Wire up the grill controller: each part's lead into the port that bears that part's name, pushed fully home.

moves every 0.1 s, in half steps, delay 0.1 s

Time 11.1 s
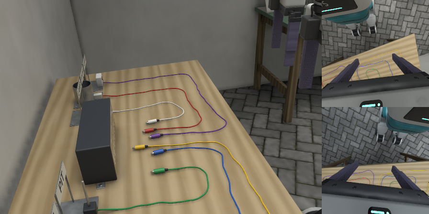C530 R576587457500600500492500400128e619533518 L566581379500600500492500400128e599528313

hold
B502500505
B506500517
B511500533
B515501547
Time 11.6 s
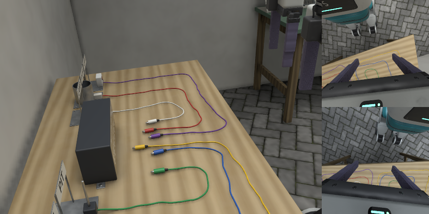C530 R571587453500600500498500400128e610533516 L566581375500600500498500400128e602528310

R498500497 B519501558
L501500497 B521501564
B521501567
B521501564
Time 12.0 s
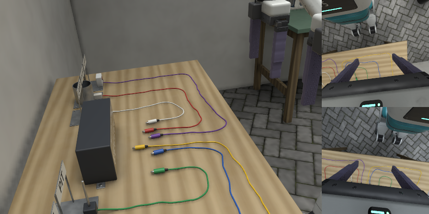C530 R555587436500600500517500401128e581533505 L565581358500600500517500401128e613528301

B519501557
B515501546
R501500502 B510501533
B505500517
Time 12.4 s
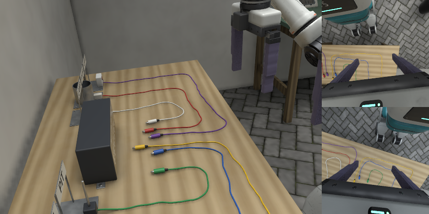C530 R545587420500600500531500405128e561533493 L566581344500600500531500405128e622529296

R501500504 L499500503
hold
hold
R501500497
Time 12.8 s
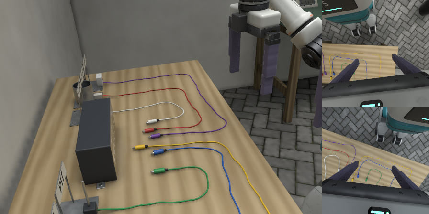C530 R545587420500600500532500405128e560533493 L566581344500600500532500405128e622528296

hold
hold
R497502502
R477514508499502503500
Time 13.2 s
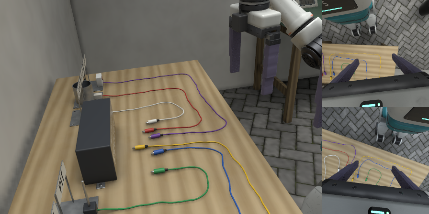C530 R544588420500600500532500405128e560533493 L566581344500600500532500405128e622528296

R450528516498504508500
R430540521496504512500
R419546526497506514500e490528525
R414548530497506514500e492528524
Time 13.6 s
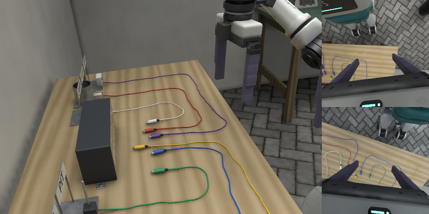C530 R528597426491600498528501404128e557539497 L566581344500600500532500405128e622528296

R413548528496506517500e491532523
R413548528496506517500e490532521
R413548528496506517500e490530518
R413548528495508515500e491530515
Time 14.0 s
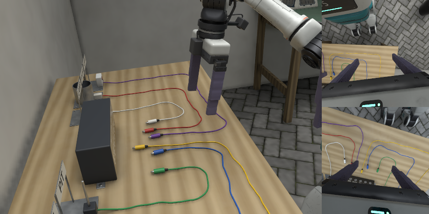C530 R509608432480598496523501403128e555546502 L566581344500600500532500405128e622528296

R413548528495508515500
R413546528496506517500
R413546528496506517500e483542511
R413548528496506517500e482542509
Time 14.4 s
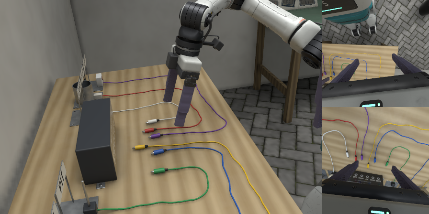C530 R489619438469595495518500402128e552554505 L566581344500600500532500405128e622528296

R413546528496506517500
R421540525497506514500
R437534520498506511500
R462520511498504508500
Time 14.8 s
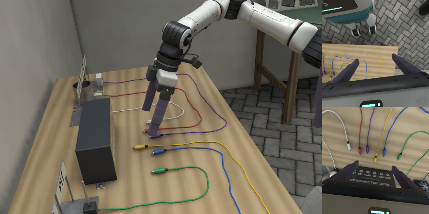C530 R475627443462592495515500401128e549560505 L566582344500600500532500405128e622528296

hold
hold
hold
R513508520500494500460e515522526
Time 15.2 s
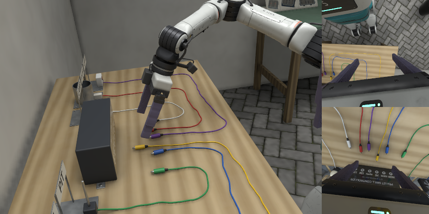C530 R474628444460591494515500401128e549560505 L566582344500600500532500405128e622528296

R527518542500490500460e531540551
R534520549498490501460
R531518544500490500460
R517510527502494499460
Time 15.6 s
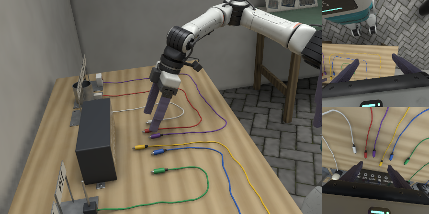C530 R480632454460591491522500402088e556569516 L566581344500600500532500405128e622529296

R505504508500498500460
R502502499500500500460
R500500500502502499464
R500500500
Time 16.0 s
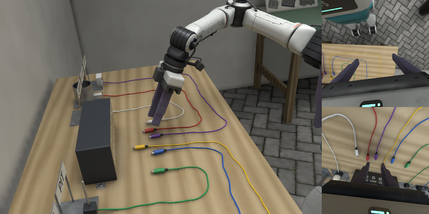C530 R481632454460591491522500402026e557569517 L566581344500600500532500405128e622529296

R500500500500500500500
hold
hold
hold
R503534501
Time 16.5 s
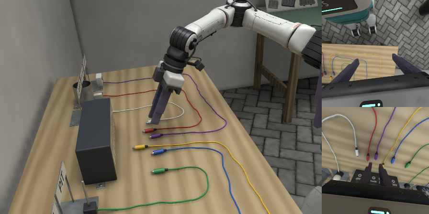C530 R481632454460591491522500402026e557569517 L566581344500600500532500405128e622529296

R504566502
R504570502
R503556501
R502532499
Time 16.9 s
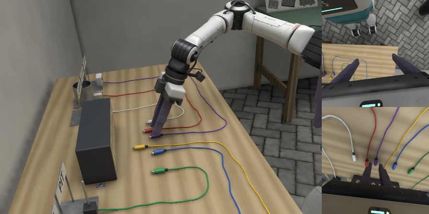C530 R481646455460591491522500402026e556573517 L566581344500600500532500405128e622529296

R500510500
hold
R500500500499500498474
hold
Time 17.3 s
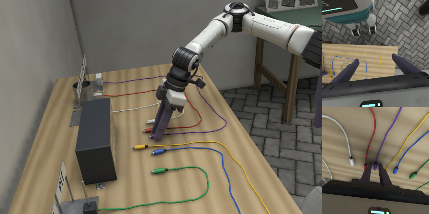C530 R481647455460591491522500402026e556574517 L566581344500600500532500405128e622529296

hold
hold
hold
hold
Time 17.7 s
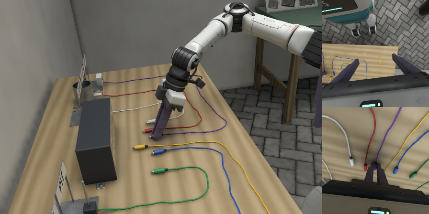C530 R481647455461591491522500402012e556574517 L566581344500600500532500405128e622529296

R500496500
R497476499
R489458498
R464458488500502500500
R436470479501506502500
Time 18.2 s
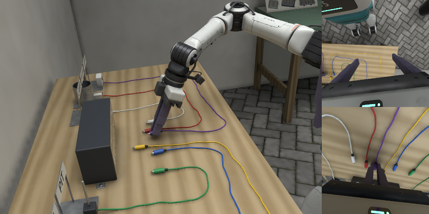C530 R478640454461591491521500402012e554571515 L566581344500600500532500405128e622529296

R424488475501508502500
R423498474500510500500
R435504478498508501500
R451504484499506503500
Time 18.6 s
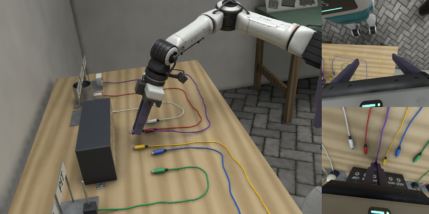C530 R462639448461592494515500401012e544568502 L566581344500600500532500405128e622529296

R474500493
R492500498
R498500501
hold
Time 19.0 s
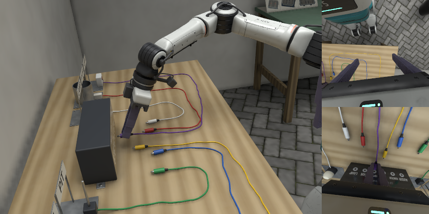C530 R458639447460591494514500401012e542568500 L566581344500600500532500405128e622529296

hold
hold
R493498500
R484498498
R483500496
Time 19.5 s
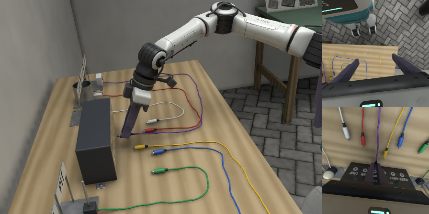C530 R457639447460591494514500401012e541568498 L566581344500600500532500405128e622529296

R483500496
R480498499
R476498496
R472498497
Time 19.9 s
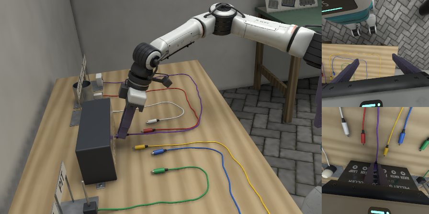C530 R455639447462592494514500401012e540569495 L566581344500600500532500405128e622529296

R469498496
hold
hold
hold
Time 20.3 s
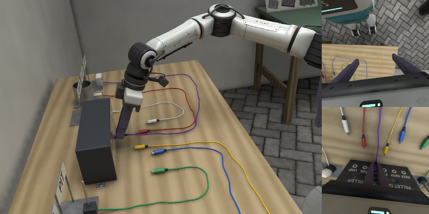C530 R454639446463593495514500401012e539569494 L567581344500600500532500405128e622529296

R487498499
R497500499498500508514
R500500500
hold
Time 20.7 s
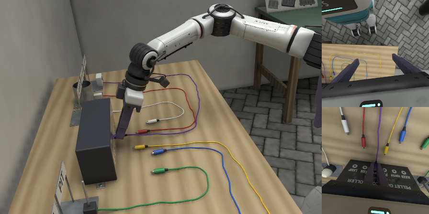C530 R454639446461592495514500401012e539569496 L566581344500600500532500405128e622529296

hold
hold
hold
R501496502
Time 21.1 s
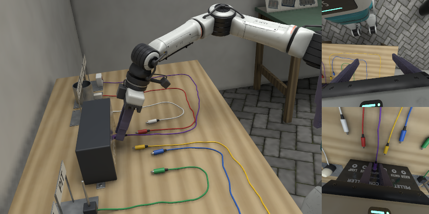C530 R454639446460591494514500401026e540569496 L566581344500600500532500405128e622529296

R507480500
R519464497
R542464487
R560476478500502500500
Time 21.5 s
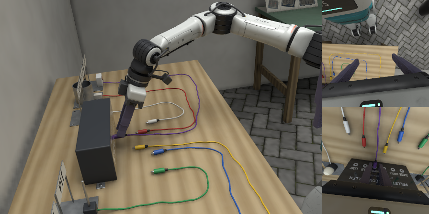C530 R457634446460591494514500401026e542567499 L566581344500600500532500405128e622529296

R559492476500504500500
R547504481
R526506488
hold
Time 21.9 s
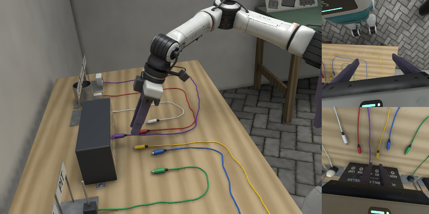C530 R468632441459591495512500401026e544566502 L566581344500600500532500405128e622529296

R502502499
Re501492497
hold
hold
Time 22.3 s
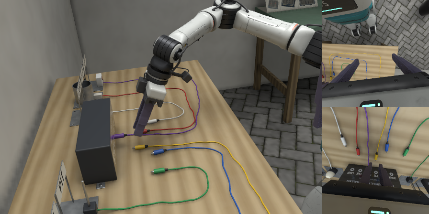C530 R469633441459591495512500401026e545564502 L566581344500600500532500405128e622529296

R503532501
R506564501
R504570502
R503556501
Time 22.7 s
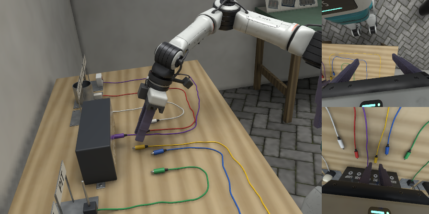C530 R469643441460591495512500401026e544568502 L566581344500600500532500405128e622529296

R502532499
hold
hold
R500500500500500500474
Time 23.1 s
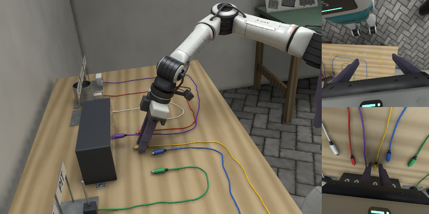C530 R470647441459591495512500401026e543570502 L566581344500600500532500405128e622529296

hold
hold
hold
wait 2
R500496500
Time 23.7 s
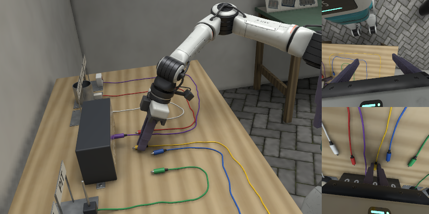C530 R470647441459591495512500401012e543570502 L566581344500600500532500405128e622529296

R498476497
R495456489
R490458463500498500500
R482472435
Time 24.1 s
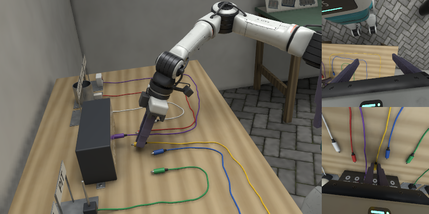C530 R469640437459591494513500401013e542567499 L566581344500600500532500405128e622529296

R476488423e466482429
R475498421500498500500
R479502435
R486504452
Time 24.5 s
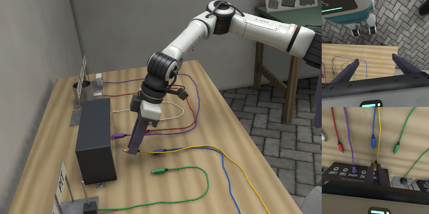C530 R464639422460592495514500401012e535565484 L566581344500600500532500405128e622528296

R493502474
hold
hold
R500500500
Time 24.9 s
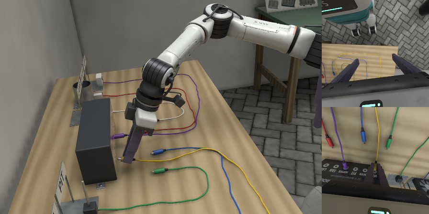C530 R462639418460591494514500401012e534565481 L566581344500600500532500405128e622528296

hold
R492500498
R483500496
R481500496
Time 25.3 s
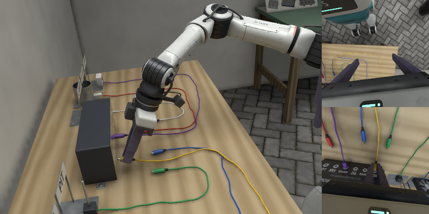C530 R461639417460591494514500401012e533566480 L566581344500600500532500405128e622528296

R482498498
R475496497
R466496496
R459496496
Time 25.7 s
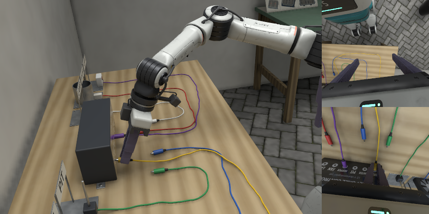C530 R460639417464593495514500401012e533567477 L567581344500600500532500405128e622528296

R455494496
R456492495
hold
hold
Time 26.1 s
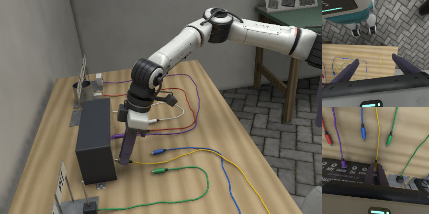C530 R460640417465594496514501401012e532567475 L567581344500600500532500405128e622528296

R490494499
R518500505498500511500
R529510508500500493500
R528520506504500473500
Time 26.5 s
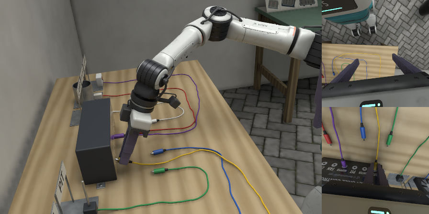C530 R462640417462592495514500401012e533567479 L566582344500600500532500405128e622528296

R520526501504500466500
R516528502505500468500
R511520502504500476500
R507512500504500483514
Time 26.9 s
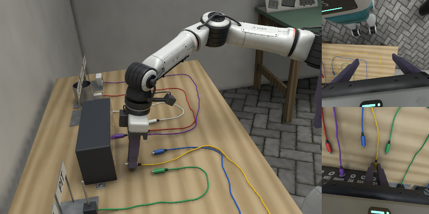C530 R466646418486599498514500401012e530571471 L566581344500600500532500405128e622528296

R504508499502500492500
hold
hold
hold
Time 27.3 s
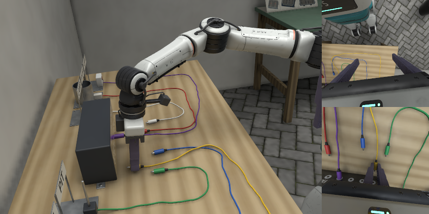C530 R467647418490599499514500401026e530572468 L566581344500600500532500405128e622528296

hold
hold
R499500503498500511500
R499502503496500524500e511480546
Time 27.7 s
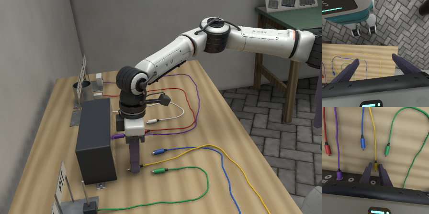C530 R467647418489599498514500401026e530571471 L566581344500600500532500405128e622528296

R501500502495500529500
R502500499495500529500
R502502499496500527500
R502500499497500521500
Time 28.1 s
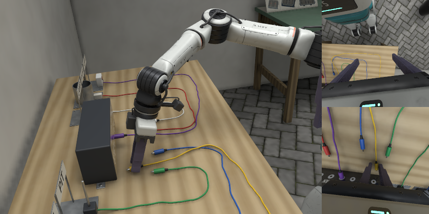C530 R467647418465593495514500401026e533568481 L566581344500600500532500405128e622529296

R502500499499500513500
hold
hold
hold
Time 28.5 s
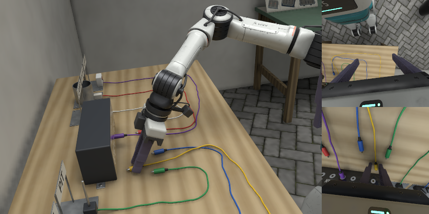C530 R467647418459591495514500401026e534567483 L566581344500600500532500405128e622529296

R499500498500490500500
R498500497500480500500
R498500497499478498500
R498500497499478498500
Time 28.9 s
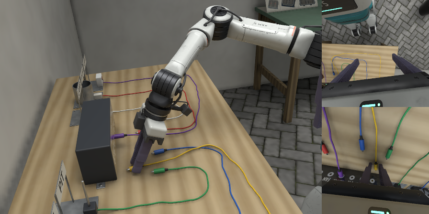C530 R467647418461591490525500403026e535568485 L566581344500600500532500405128e622529296

R499500498500486500500
hold
hold
R500500500500500500474
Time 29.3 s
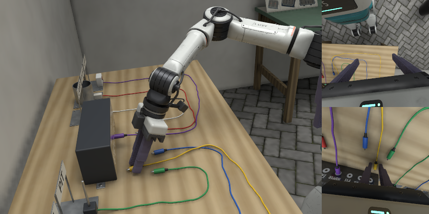C530 R467647417462591487531500405026e535569486 L566581344500600500532500405128e622529296

hold
hold
hold
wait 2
R500496500
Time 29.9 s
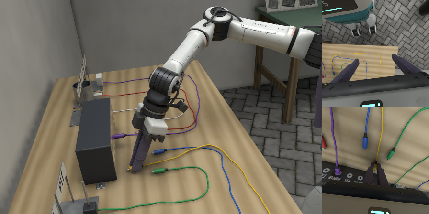C530 R467647417462591487531500405012e535569486 L566581344500600500532500405128e622529296

R497476499
R494454499500502500500
R488458500500512500500
R486476500500522500500e496480476
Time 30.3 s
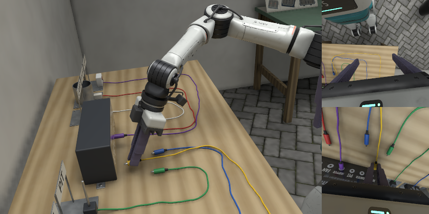C530 R465640417461591489525500403012e535566485 L566581344500600500532500405128e622529296

R484492501500524500500
R487498502501520502500
R493502500
hold
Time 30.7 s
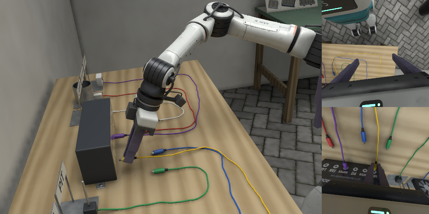C530 R462639418459591495514500401012e534564481 L566582344500600500532500405128e622528296

hold
R492498498
R483496496
R481498496
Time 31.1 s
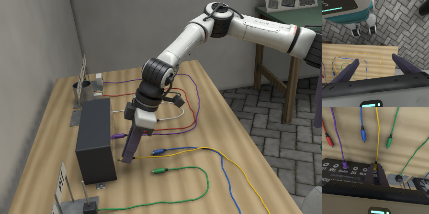C530 R460639417460591494514500401012e534565479 L566581344500600500532500405128e622528296

R482498498
R479496497
R476496496
R472496497
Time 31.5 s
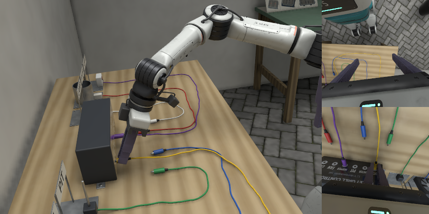C530 R458639417461592495514501401012e533566476 L566581344500600500532500405128e622528296

R469496496
hold
hold
hold
R487496499
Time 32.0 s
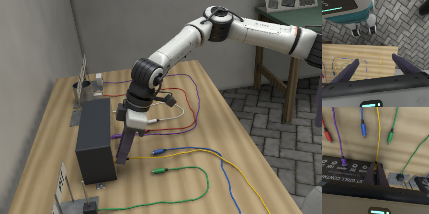C530 R458639417463593495514501401012e532566475 L567581344500600500532500405128e622528296

R497498499497500507514
R500498500
hold
hold
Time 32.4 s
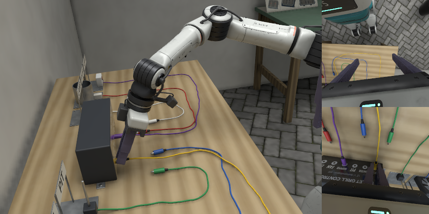C530 R458639417460592494514500401021e533566477 L566581344500600500532500405128e622528296

hold
hold
R503498501
R509478503
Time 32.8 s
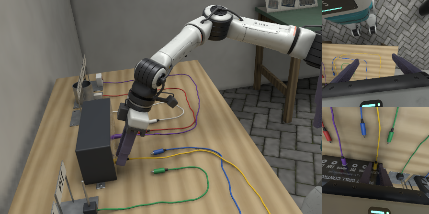C530 R458639417460591494514500401026e533565477 L566581344500600500532500405128e622528296

R521458510
R546462527500494500500
R567478545500488500500
R576494555500484500500e543494589
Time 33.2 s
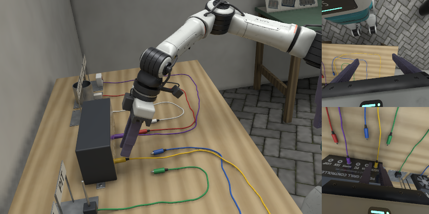C530 R465632421459591493518500402026e538562489 L566582344500600500532500405128e622528296

R576504555500484500500
R567508547501486497500
R551508538501490497500
R528506520
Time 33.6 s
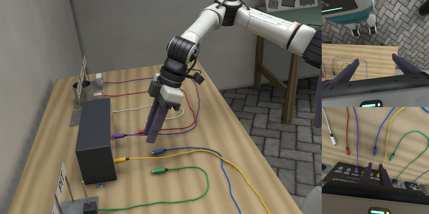C530 R481632432460591488528500404026e547564505 L566581344500600500532500405128e622529296

R509504506
hold
hold
R504534502502498499500
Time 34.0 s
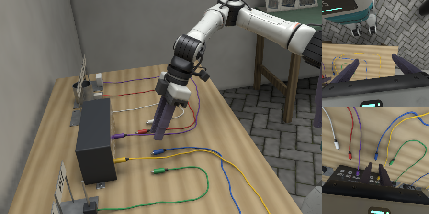C530 R483632434461591488529500404026e548565506 L566581344500600500532500405128e622529296

R507566503
R504570502500498500500
R502556499e494514499
R502532499e496504498
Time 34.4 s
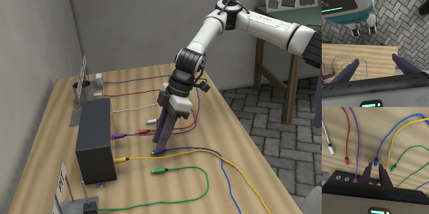C530 R484646434461591488531500405026e547569506 L566581344500600500532500405128e622529296

R500510500
hold
R501500502500500500474
R500500500
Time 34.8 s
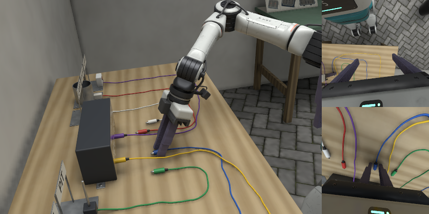C530 R484648434461591488531500405026e546569506 L566582344500600500532500405128e622528296

hold
hold
hold
hold
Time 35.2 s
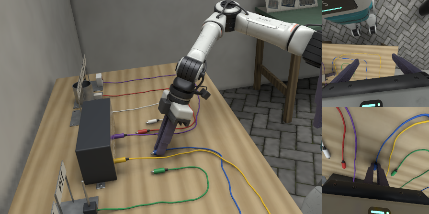C530 R484648434461591488531500405012e546569506 L566581344500600500532500405128e622528296

R500494500
R500468500
R498442504
R478432521500504500500
R455438541500510500500
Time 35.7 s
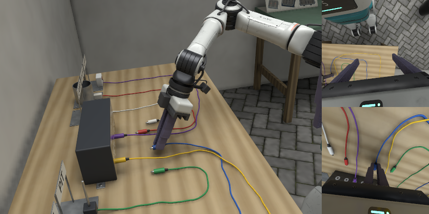C530 R482637436461591488530500404012e548567507 L566581344500600500532500405128e622528296

R437464558500512500500
R426490570500514500500e499500498
R419506574500518500500
R423512569501518502500
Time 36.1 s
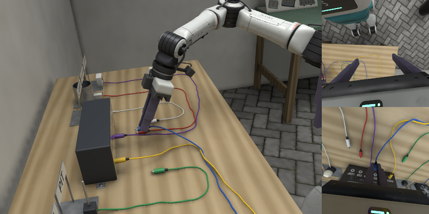C530 R466633451461592492519499402012e548567507 L566581344500600500532500405128e622528296

R441528545
R461540521501504502500
R481528508
R494508502
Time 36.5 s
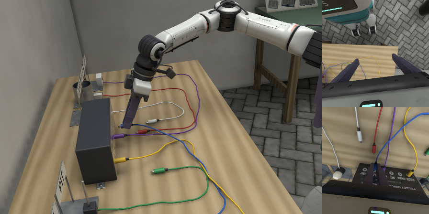C530 R457639457460592494514500401012e545569504 L566581344500600500532500405128e622528296

R500500500
hold
hold
hold
R493500497
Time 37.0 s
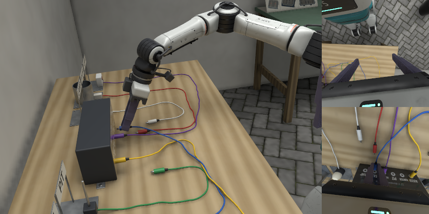C530 R457639457460591495514500401012e545569504 L566581344500600500532500405128e622528296

R488500496
R485500495
R484498498
R482498498
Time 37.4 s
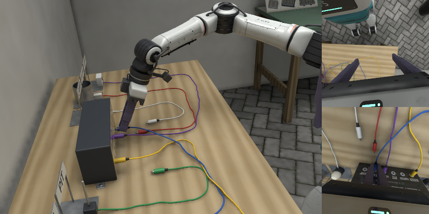C530 R454639457461592495514500401012e543569502 L566581344500600500532500405128e622528296

R476498496499500503500
R473496496
R471496495
hold
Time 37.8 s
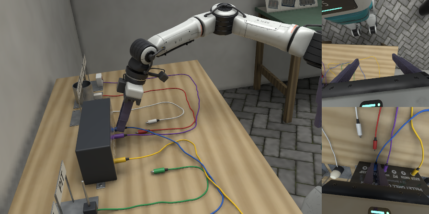C530 R453639456462592495514500401012e541570499 L567581344500600500532500405128e622528296

hold
hold
R489498498
R499500498497500507514
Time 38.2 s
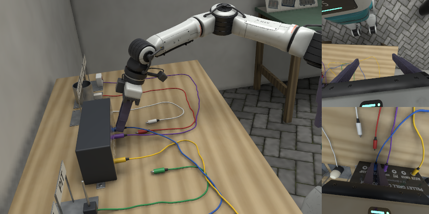C530 R453639456462592495514500401012e542570499 L566581344500600500532500405128e622528296

R500500500
hold
hold
R503496501
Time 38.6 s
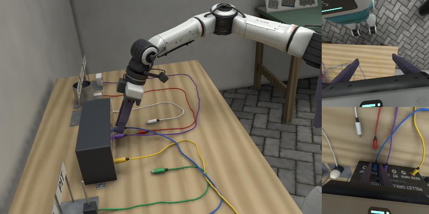C530 R452639456460591494514500401026e542570501 L566581344500600500532500405128e622528296

R509478503
R522460507501500502496e519480519
R546464520500496500500
R567478533502492499500
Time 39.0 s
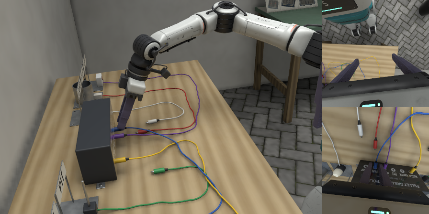C530 R456633457459591494514500401026e547567506 L566582344500600500532500405128e622529296

R563494535502492499500
R551504527
R529506515499498498500
hold
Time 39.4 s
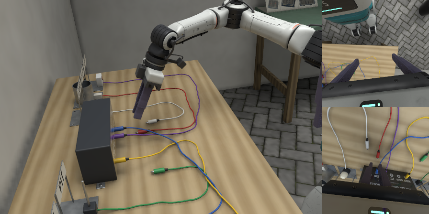C530 R469632464460591492519500402022e556571516 L566581344500600500532500405128e622529296

hold
hold
R503524498500498500500
R507548496
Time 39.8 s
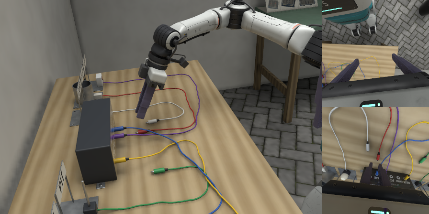C530 R469634464460591492520500402022e556571516 L566581344500600500532500405128e622528296

R505556497
R502546496
R502526496
R503510493
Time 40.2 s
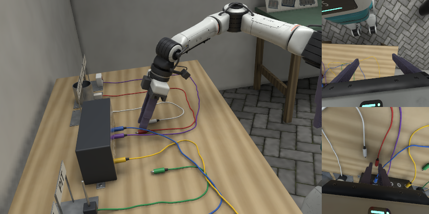C530 R470644463460591492520500402022e555574516 L566581344500600500532500405128e622528296

R501514494
R499524498e494498494
R500518500
R500504500
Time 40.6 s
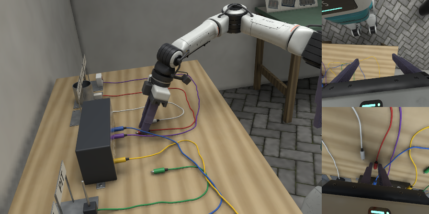C530 R470648463460591492520500402022e554574515 L566581344500600500532500405128e622528296

hold
R500500500500500500478
hold
hold
hold
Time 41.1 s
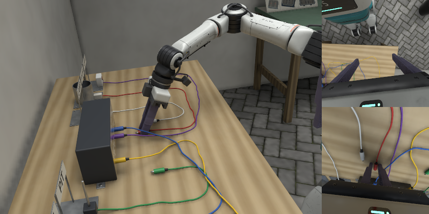C530 R470648463460591492520500402015e554574516 L566581344500600500532500405128e622528296

hold
hold
R500496500
R500474500
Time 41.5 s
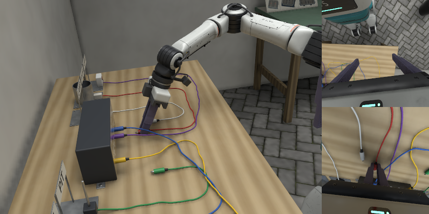C530 R470647463460591492520500402012e554574516 L566581344500600500532500405128e622528296

R498450497
R497434485
R494432466
R490458440502502499500
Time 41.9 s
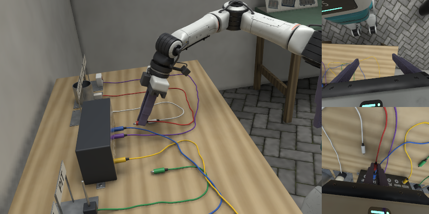C530 R470634459460591492520500402012e553570514 L566581344500600500532500405128e622528296

R484484420500506500500e456470443
R483500411500506500500e455470434
R483504411500504500500
R480508415498504501500
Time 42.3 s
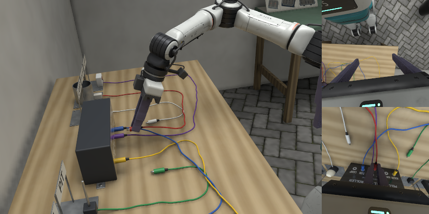C530 R466633440460592494516501401012e543564499 L566581344500600500532500405128e622528296

R479516420498504501500
R481530445
R483536473
R488522493
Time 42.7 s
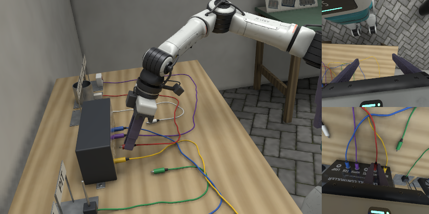C530 R461639427460592494514500401012e537565488 L566581344500600500532500405128e622528296

R496506501
hold
hold
R494500499
R489498498
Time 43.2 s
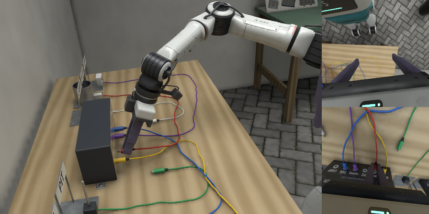C530 R461639427460591494514500401012e536566487 L566581344500600500532500405128e622528296

R485498495
R483500496
R482498498
R479498497
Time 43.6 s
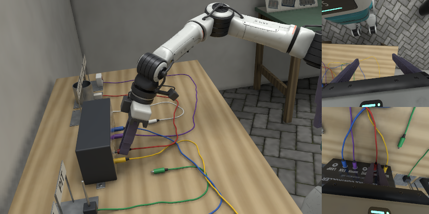C530 R458639427461592494514500401012e535566485 L566581344500600500532500405128e622528296

R473498496
R471498495
hold
hold
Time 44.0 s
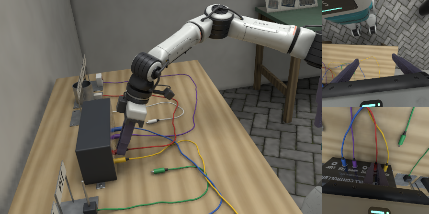C530 R457639427462593495514500401012e534567483 L567581344500600500532500405128e622528296

hold
R489500498
R500500500497500507514
R502500499
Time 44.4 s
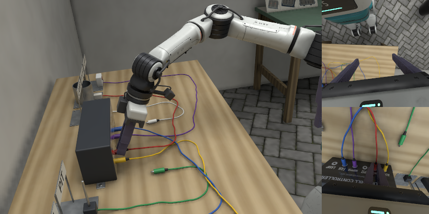C530 R457639427461592494514500401012e535566484 L566581344500600500532500405128e622529296

R502500499499500503500
hold
R500498500
R509478499
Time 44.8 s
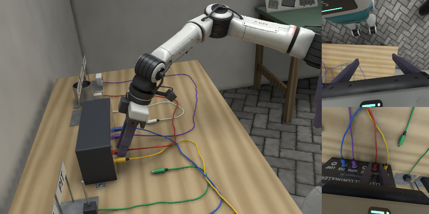C530 R457639426459591494514500401026e535566485 L566581344500600500532500405128e622529296

R524458496
R549460480e514468510
R571476463
R582492454502498499500
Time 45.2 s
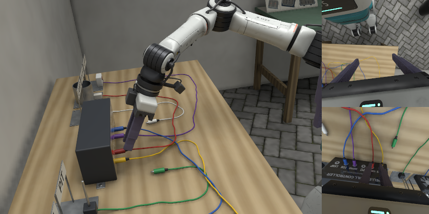C530 R467631422459591494514500401026e538561487 L566581344500600500532500405128e622528296

R582504454
R571508459
R553506468
R529502481
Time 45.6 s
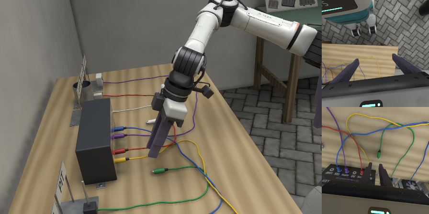C530 R483632412459591494515501401026e538558485 L566581344500600500532500405128e622528296

hold
hold
hold
R504534502
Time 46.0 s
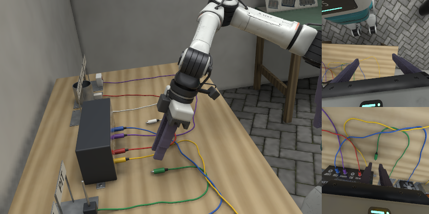C530 R484633412459591494515500401026e538558485 L566581344500600500532500405128e622528296

R505566504
R502570503e491522497
R501558502e492516495
R502534499
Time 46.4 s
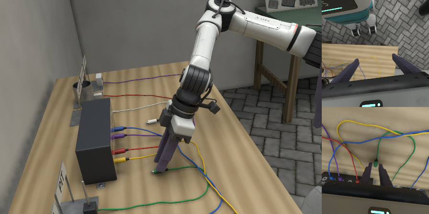C530 R485647413460591494515500401026e536563484 L566581344500600500532500405128e622528296

hold
hold
R500500500500500500474
hold
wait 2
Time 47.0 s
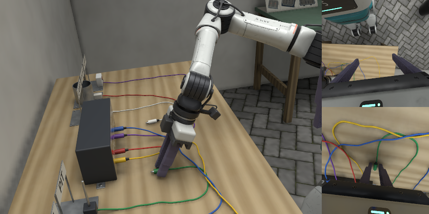C530 R485648413460591494515500401016e536563484 L566581344500600500532500405128e622528296

hold
hold
R500494500
R500468500
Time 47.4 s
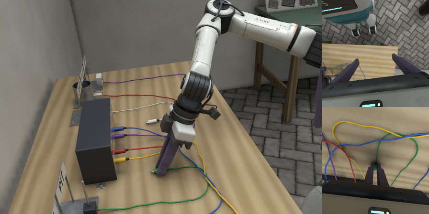C530 R485646413460591494515500401012e536563484 L566581344500600500532500405128e622528296

R498440504
R481432522
R461438542
R443464563
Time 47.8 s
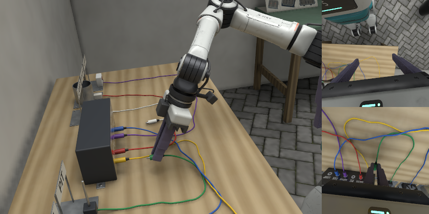C530 R479633419460591494515500401012e539559489 L566581344500600500532500405128e622528296

R432490575
R427506578500502500500e507518526
R430514572e504516517
R445528548e495520503
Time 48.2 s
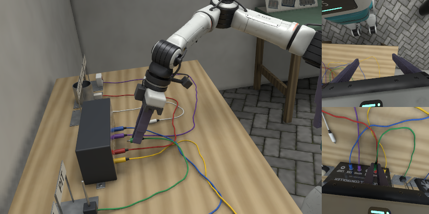C530 R463635436461592494514500401012e541563495 L566581344500600500532500405128e622528296

R463540524e491518494
R481528508
R493508500
hold
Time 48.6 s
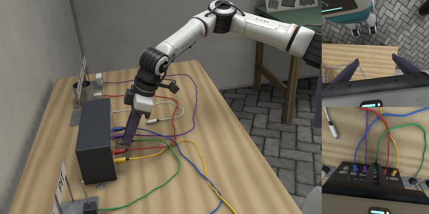C530 R460639438460591494514500401012e539566494 L566581344500600500532500405128e622529296

hold
R496500498
R491498497
R487498494
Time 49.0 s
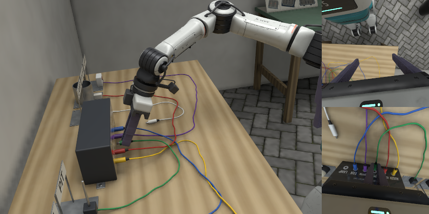C530 R458639437460591494514500401012e539566493 L566581344500600500532500405128e622529296

R483500496
R482498498
R479498497499500503500
R475498497
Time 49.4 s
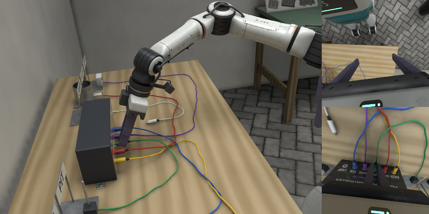C530 R456639437462592495514500401012e537566490 L566581344500600500532500405128e622529296

R472496497
R476496496
hold
hold
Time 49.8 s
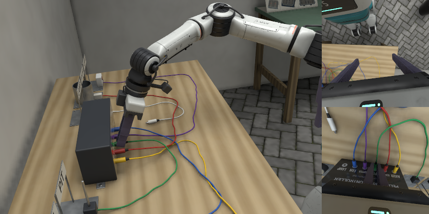C530 R455639437462593495514500401012e537567489 L567581344500600500532500405128e622529296

R490498499
R500498500497500507514
R502498499
hold
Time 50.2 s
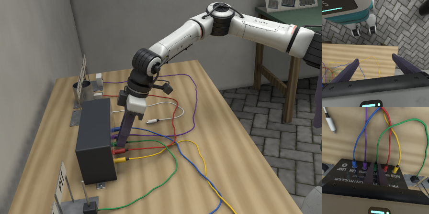C530 R455639436460592494514500401023e537567490 L566581344500600500532500405128e622529296

hold
R501498502
R506482506
R515462512
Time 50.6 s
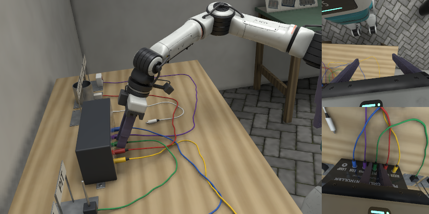C530 R457636437460591494514500401026e538566492 L566582344500600500532500405128e622529296

R528460532500498500500
R536470555500496500500
R538486573500494500500
R540500579502492499500
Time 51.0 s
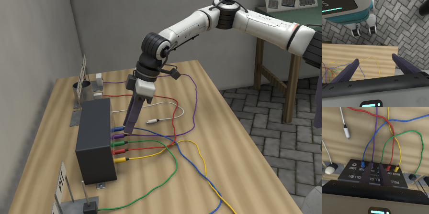C530 R465631450459591493518500402026e546566504 L566581344500600500532500405128e622529296

R541506581502492499500
R539506582500494500500e556524564
R538504580499494498500
R537504576501494497500
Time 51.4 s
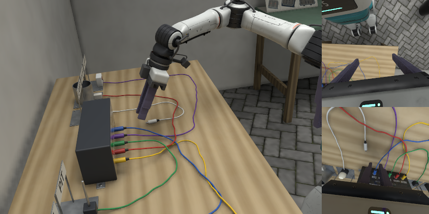C530 R472632466460591490522500403026e559572519 L566581344500600500532500405128e622528296

R531506563502496499500
R522504548502496499500
R512500526
hold
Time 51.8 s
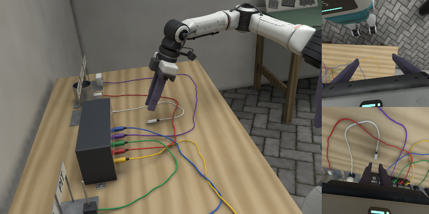C530 R478632477461591490525500403026e567577525 L566581344500600500532500405128e622528296

hold
hold
R500534500
R502566499
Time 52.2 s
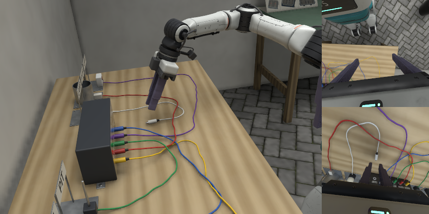C530 R478638477461592490525500403026e567578525 L566581344500600500532500405128e622528296

R502570499
R501558497
R501534497
hold
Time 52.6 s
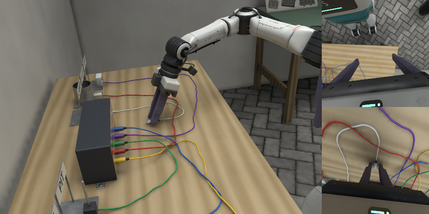C530 R478648476461592490525500403026e566580525 L566581344500600500532500405128e622528296

hold
R500500500498500501474
hold
hold
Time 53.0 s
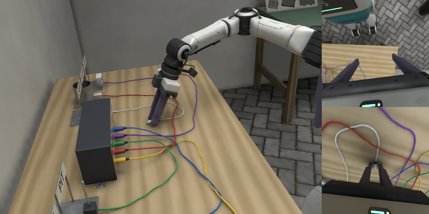C530 R478648476460591489525500403013e567580525 L566581344500600500532500405128e622528296

hold
R500496500
R497476499
R490456495
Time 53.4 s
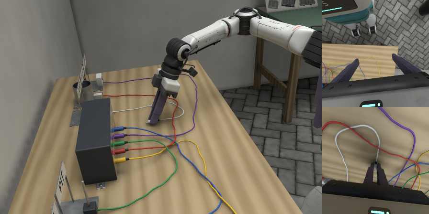C530 R478646476460591489525500403012e567580525 L566581344500600500532500405128e622528296

R464458485500504500500
R440470474502510499500
R427488469502512499500
R425500470501512502500e437470440
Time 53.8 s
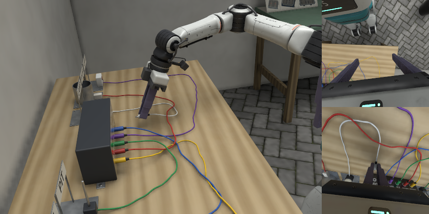C530 R464639470461592493518500402012e556574517 L566582344500600500532500405128e622528296

R438502474499510503500e453478450
R454500480499508503500
R475502490
hold
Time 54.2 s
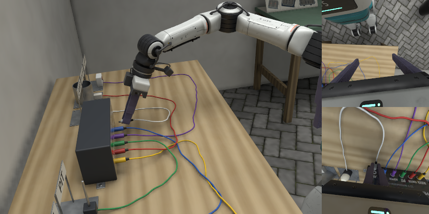C530 R456639467460591495514500401012e548571508 L566581344500600500532500405128e622529296

hold
hold
R490498499
R482498498
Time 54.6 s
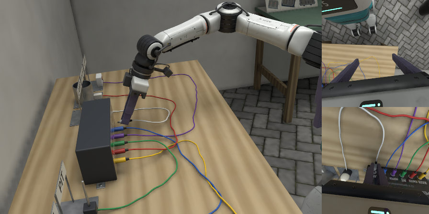C530 R455639467459591494514500401012e547571508 L566581344500600500532500405128e622529296

R482498498
R484498498
R482498498
R477498498
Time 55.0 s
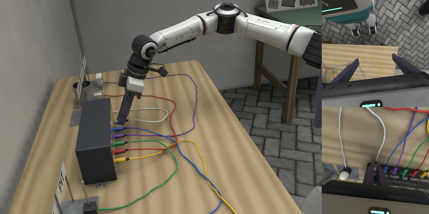C530 R452639466461592494514500401012e545571504 L566581344500600500532500405128e622529296

R475496497
R470496498
hold
hold
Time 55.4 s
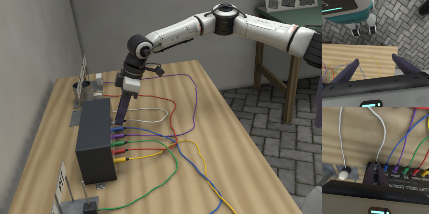C530 R451639466463593495514500401012e543571502 L567581344500600500532500405128e622529296

hold
R488498500
R498498501498500508514
R498498501499500506500
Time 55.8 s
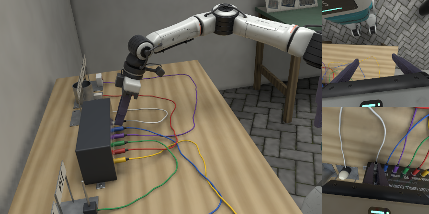C530 R451639466461592494514500401012e544571504 L566581344500600500532500405128e622529296

hold
hold
R500500500
hold
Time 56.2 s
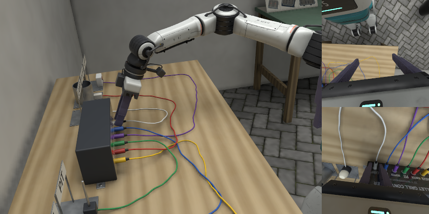C530 R450639466460591494514500401026e544571504 L566581344500600500532500405128e622529296

R503496501
R509474499
R517450496500500500540
R531430482500500500540
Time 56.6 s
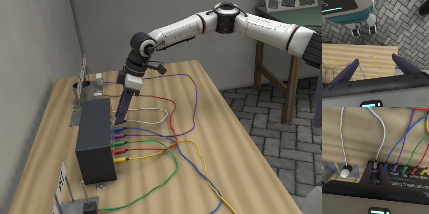C530 R452633466459591494514500401026e546569505 L566581344500600500532500405128e622529296

R542420466500500500540e516464506
R546418453500500500540
R547424448501500497540
R543434453501500497540
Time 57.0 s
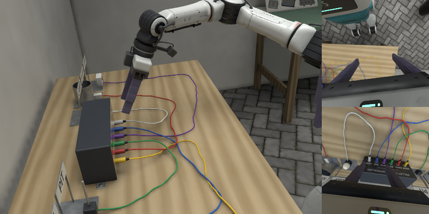C530 R462616457459591494514500401097e549562506 L566581344500600500532500405128e622528296

R534446461500500500531
R521470477
hold
hold
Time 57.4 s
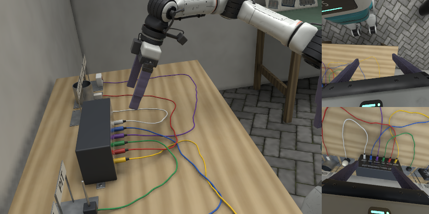C530 R467608451459591494514500401128e550559505 L566581344500600500532500405128e622528296

R498500501
hold
hold
hold
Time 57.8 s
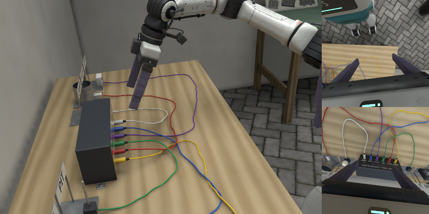C530 R467608451459591494514500401128e550559505 L566581344500600500532500405128e622528296

hold
hold
hold
hold
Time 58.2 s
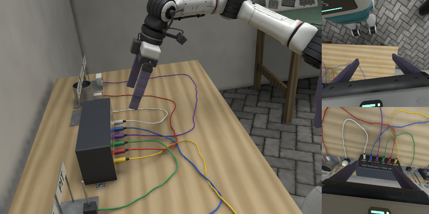C530 R467608451459591494514500401128e550559505 L566581344500600500532500405128e622528296

hold
hold
hold
hold
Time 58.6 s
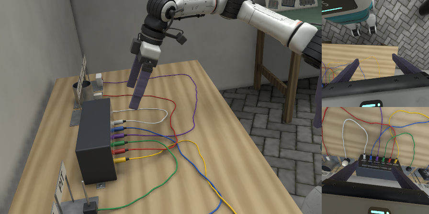C530 R467608451459591494514500401128e550559505 L566581344500600500532500405128e622528296

done
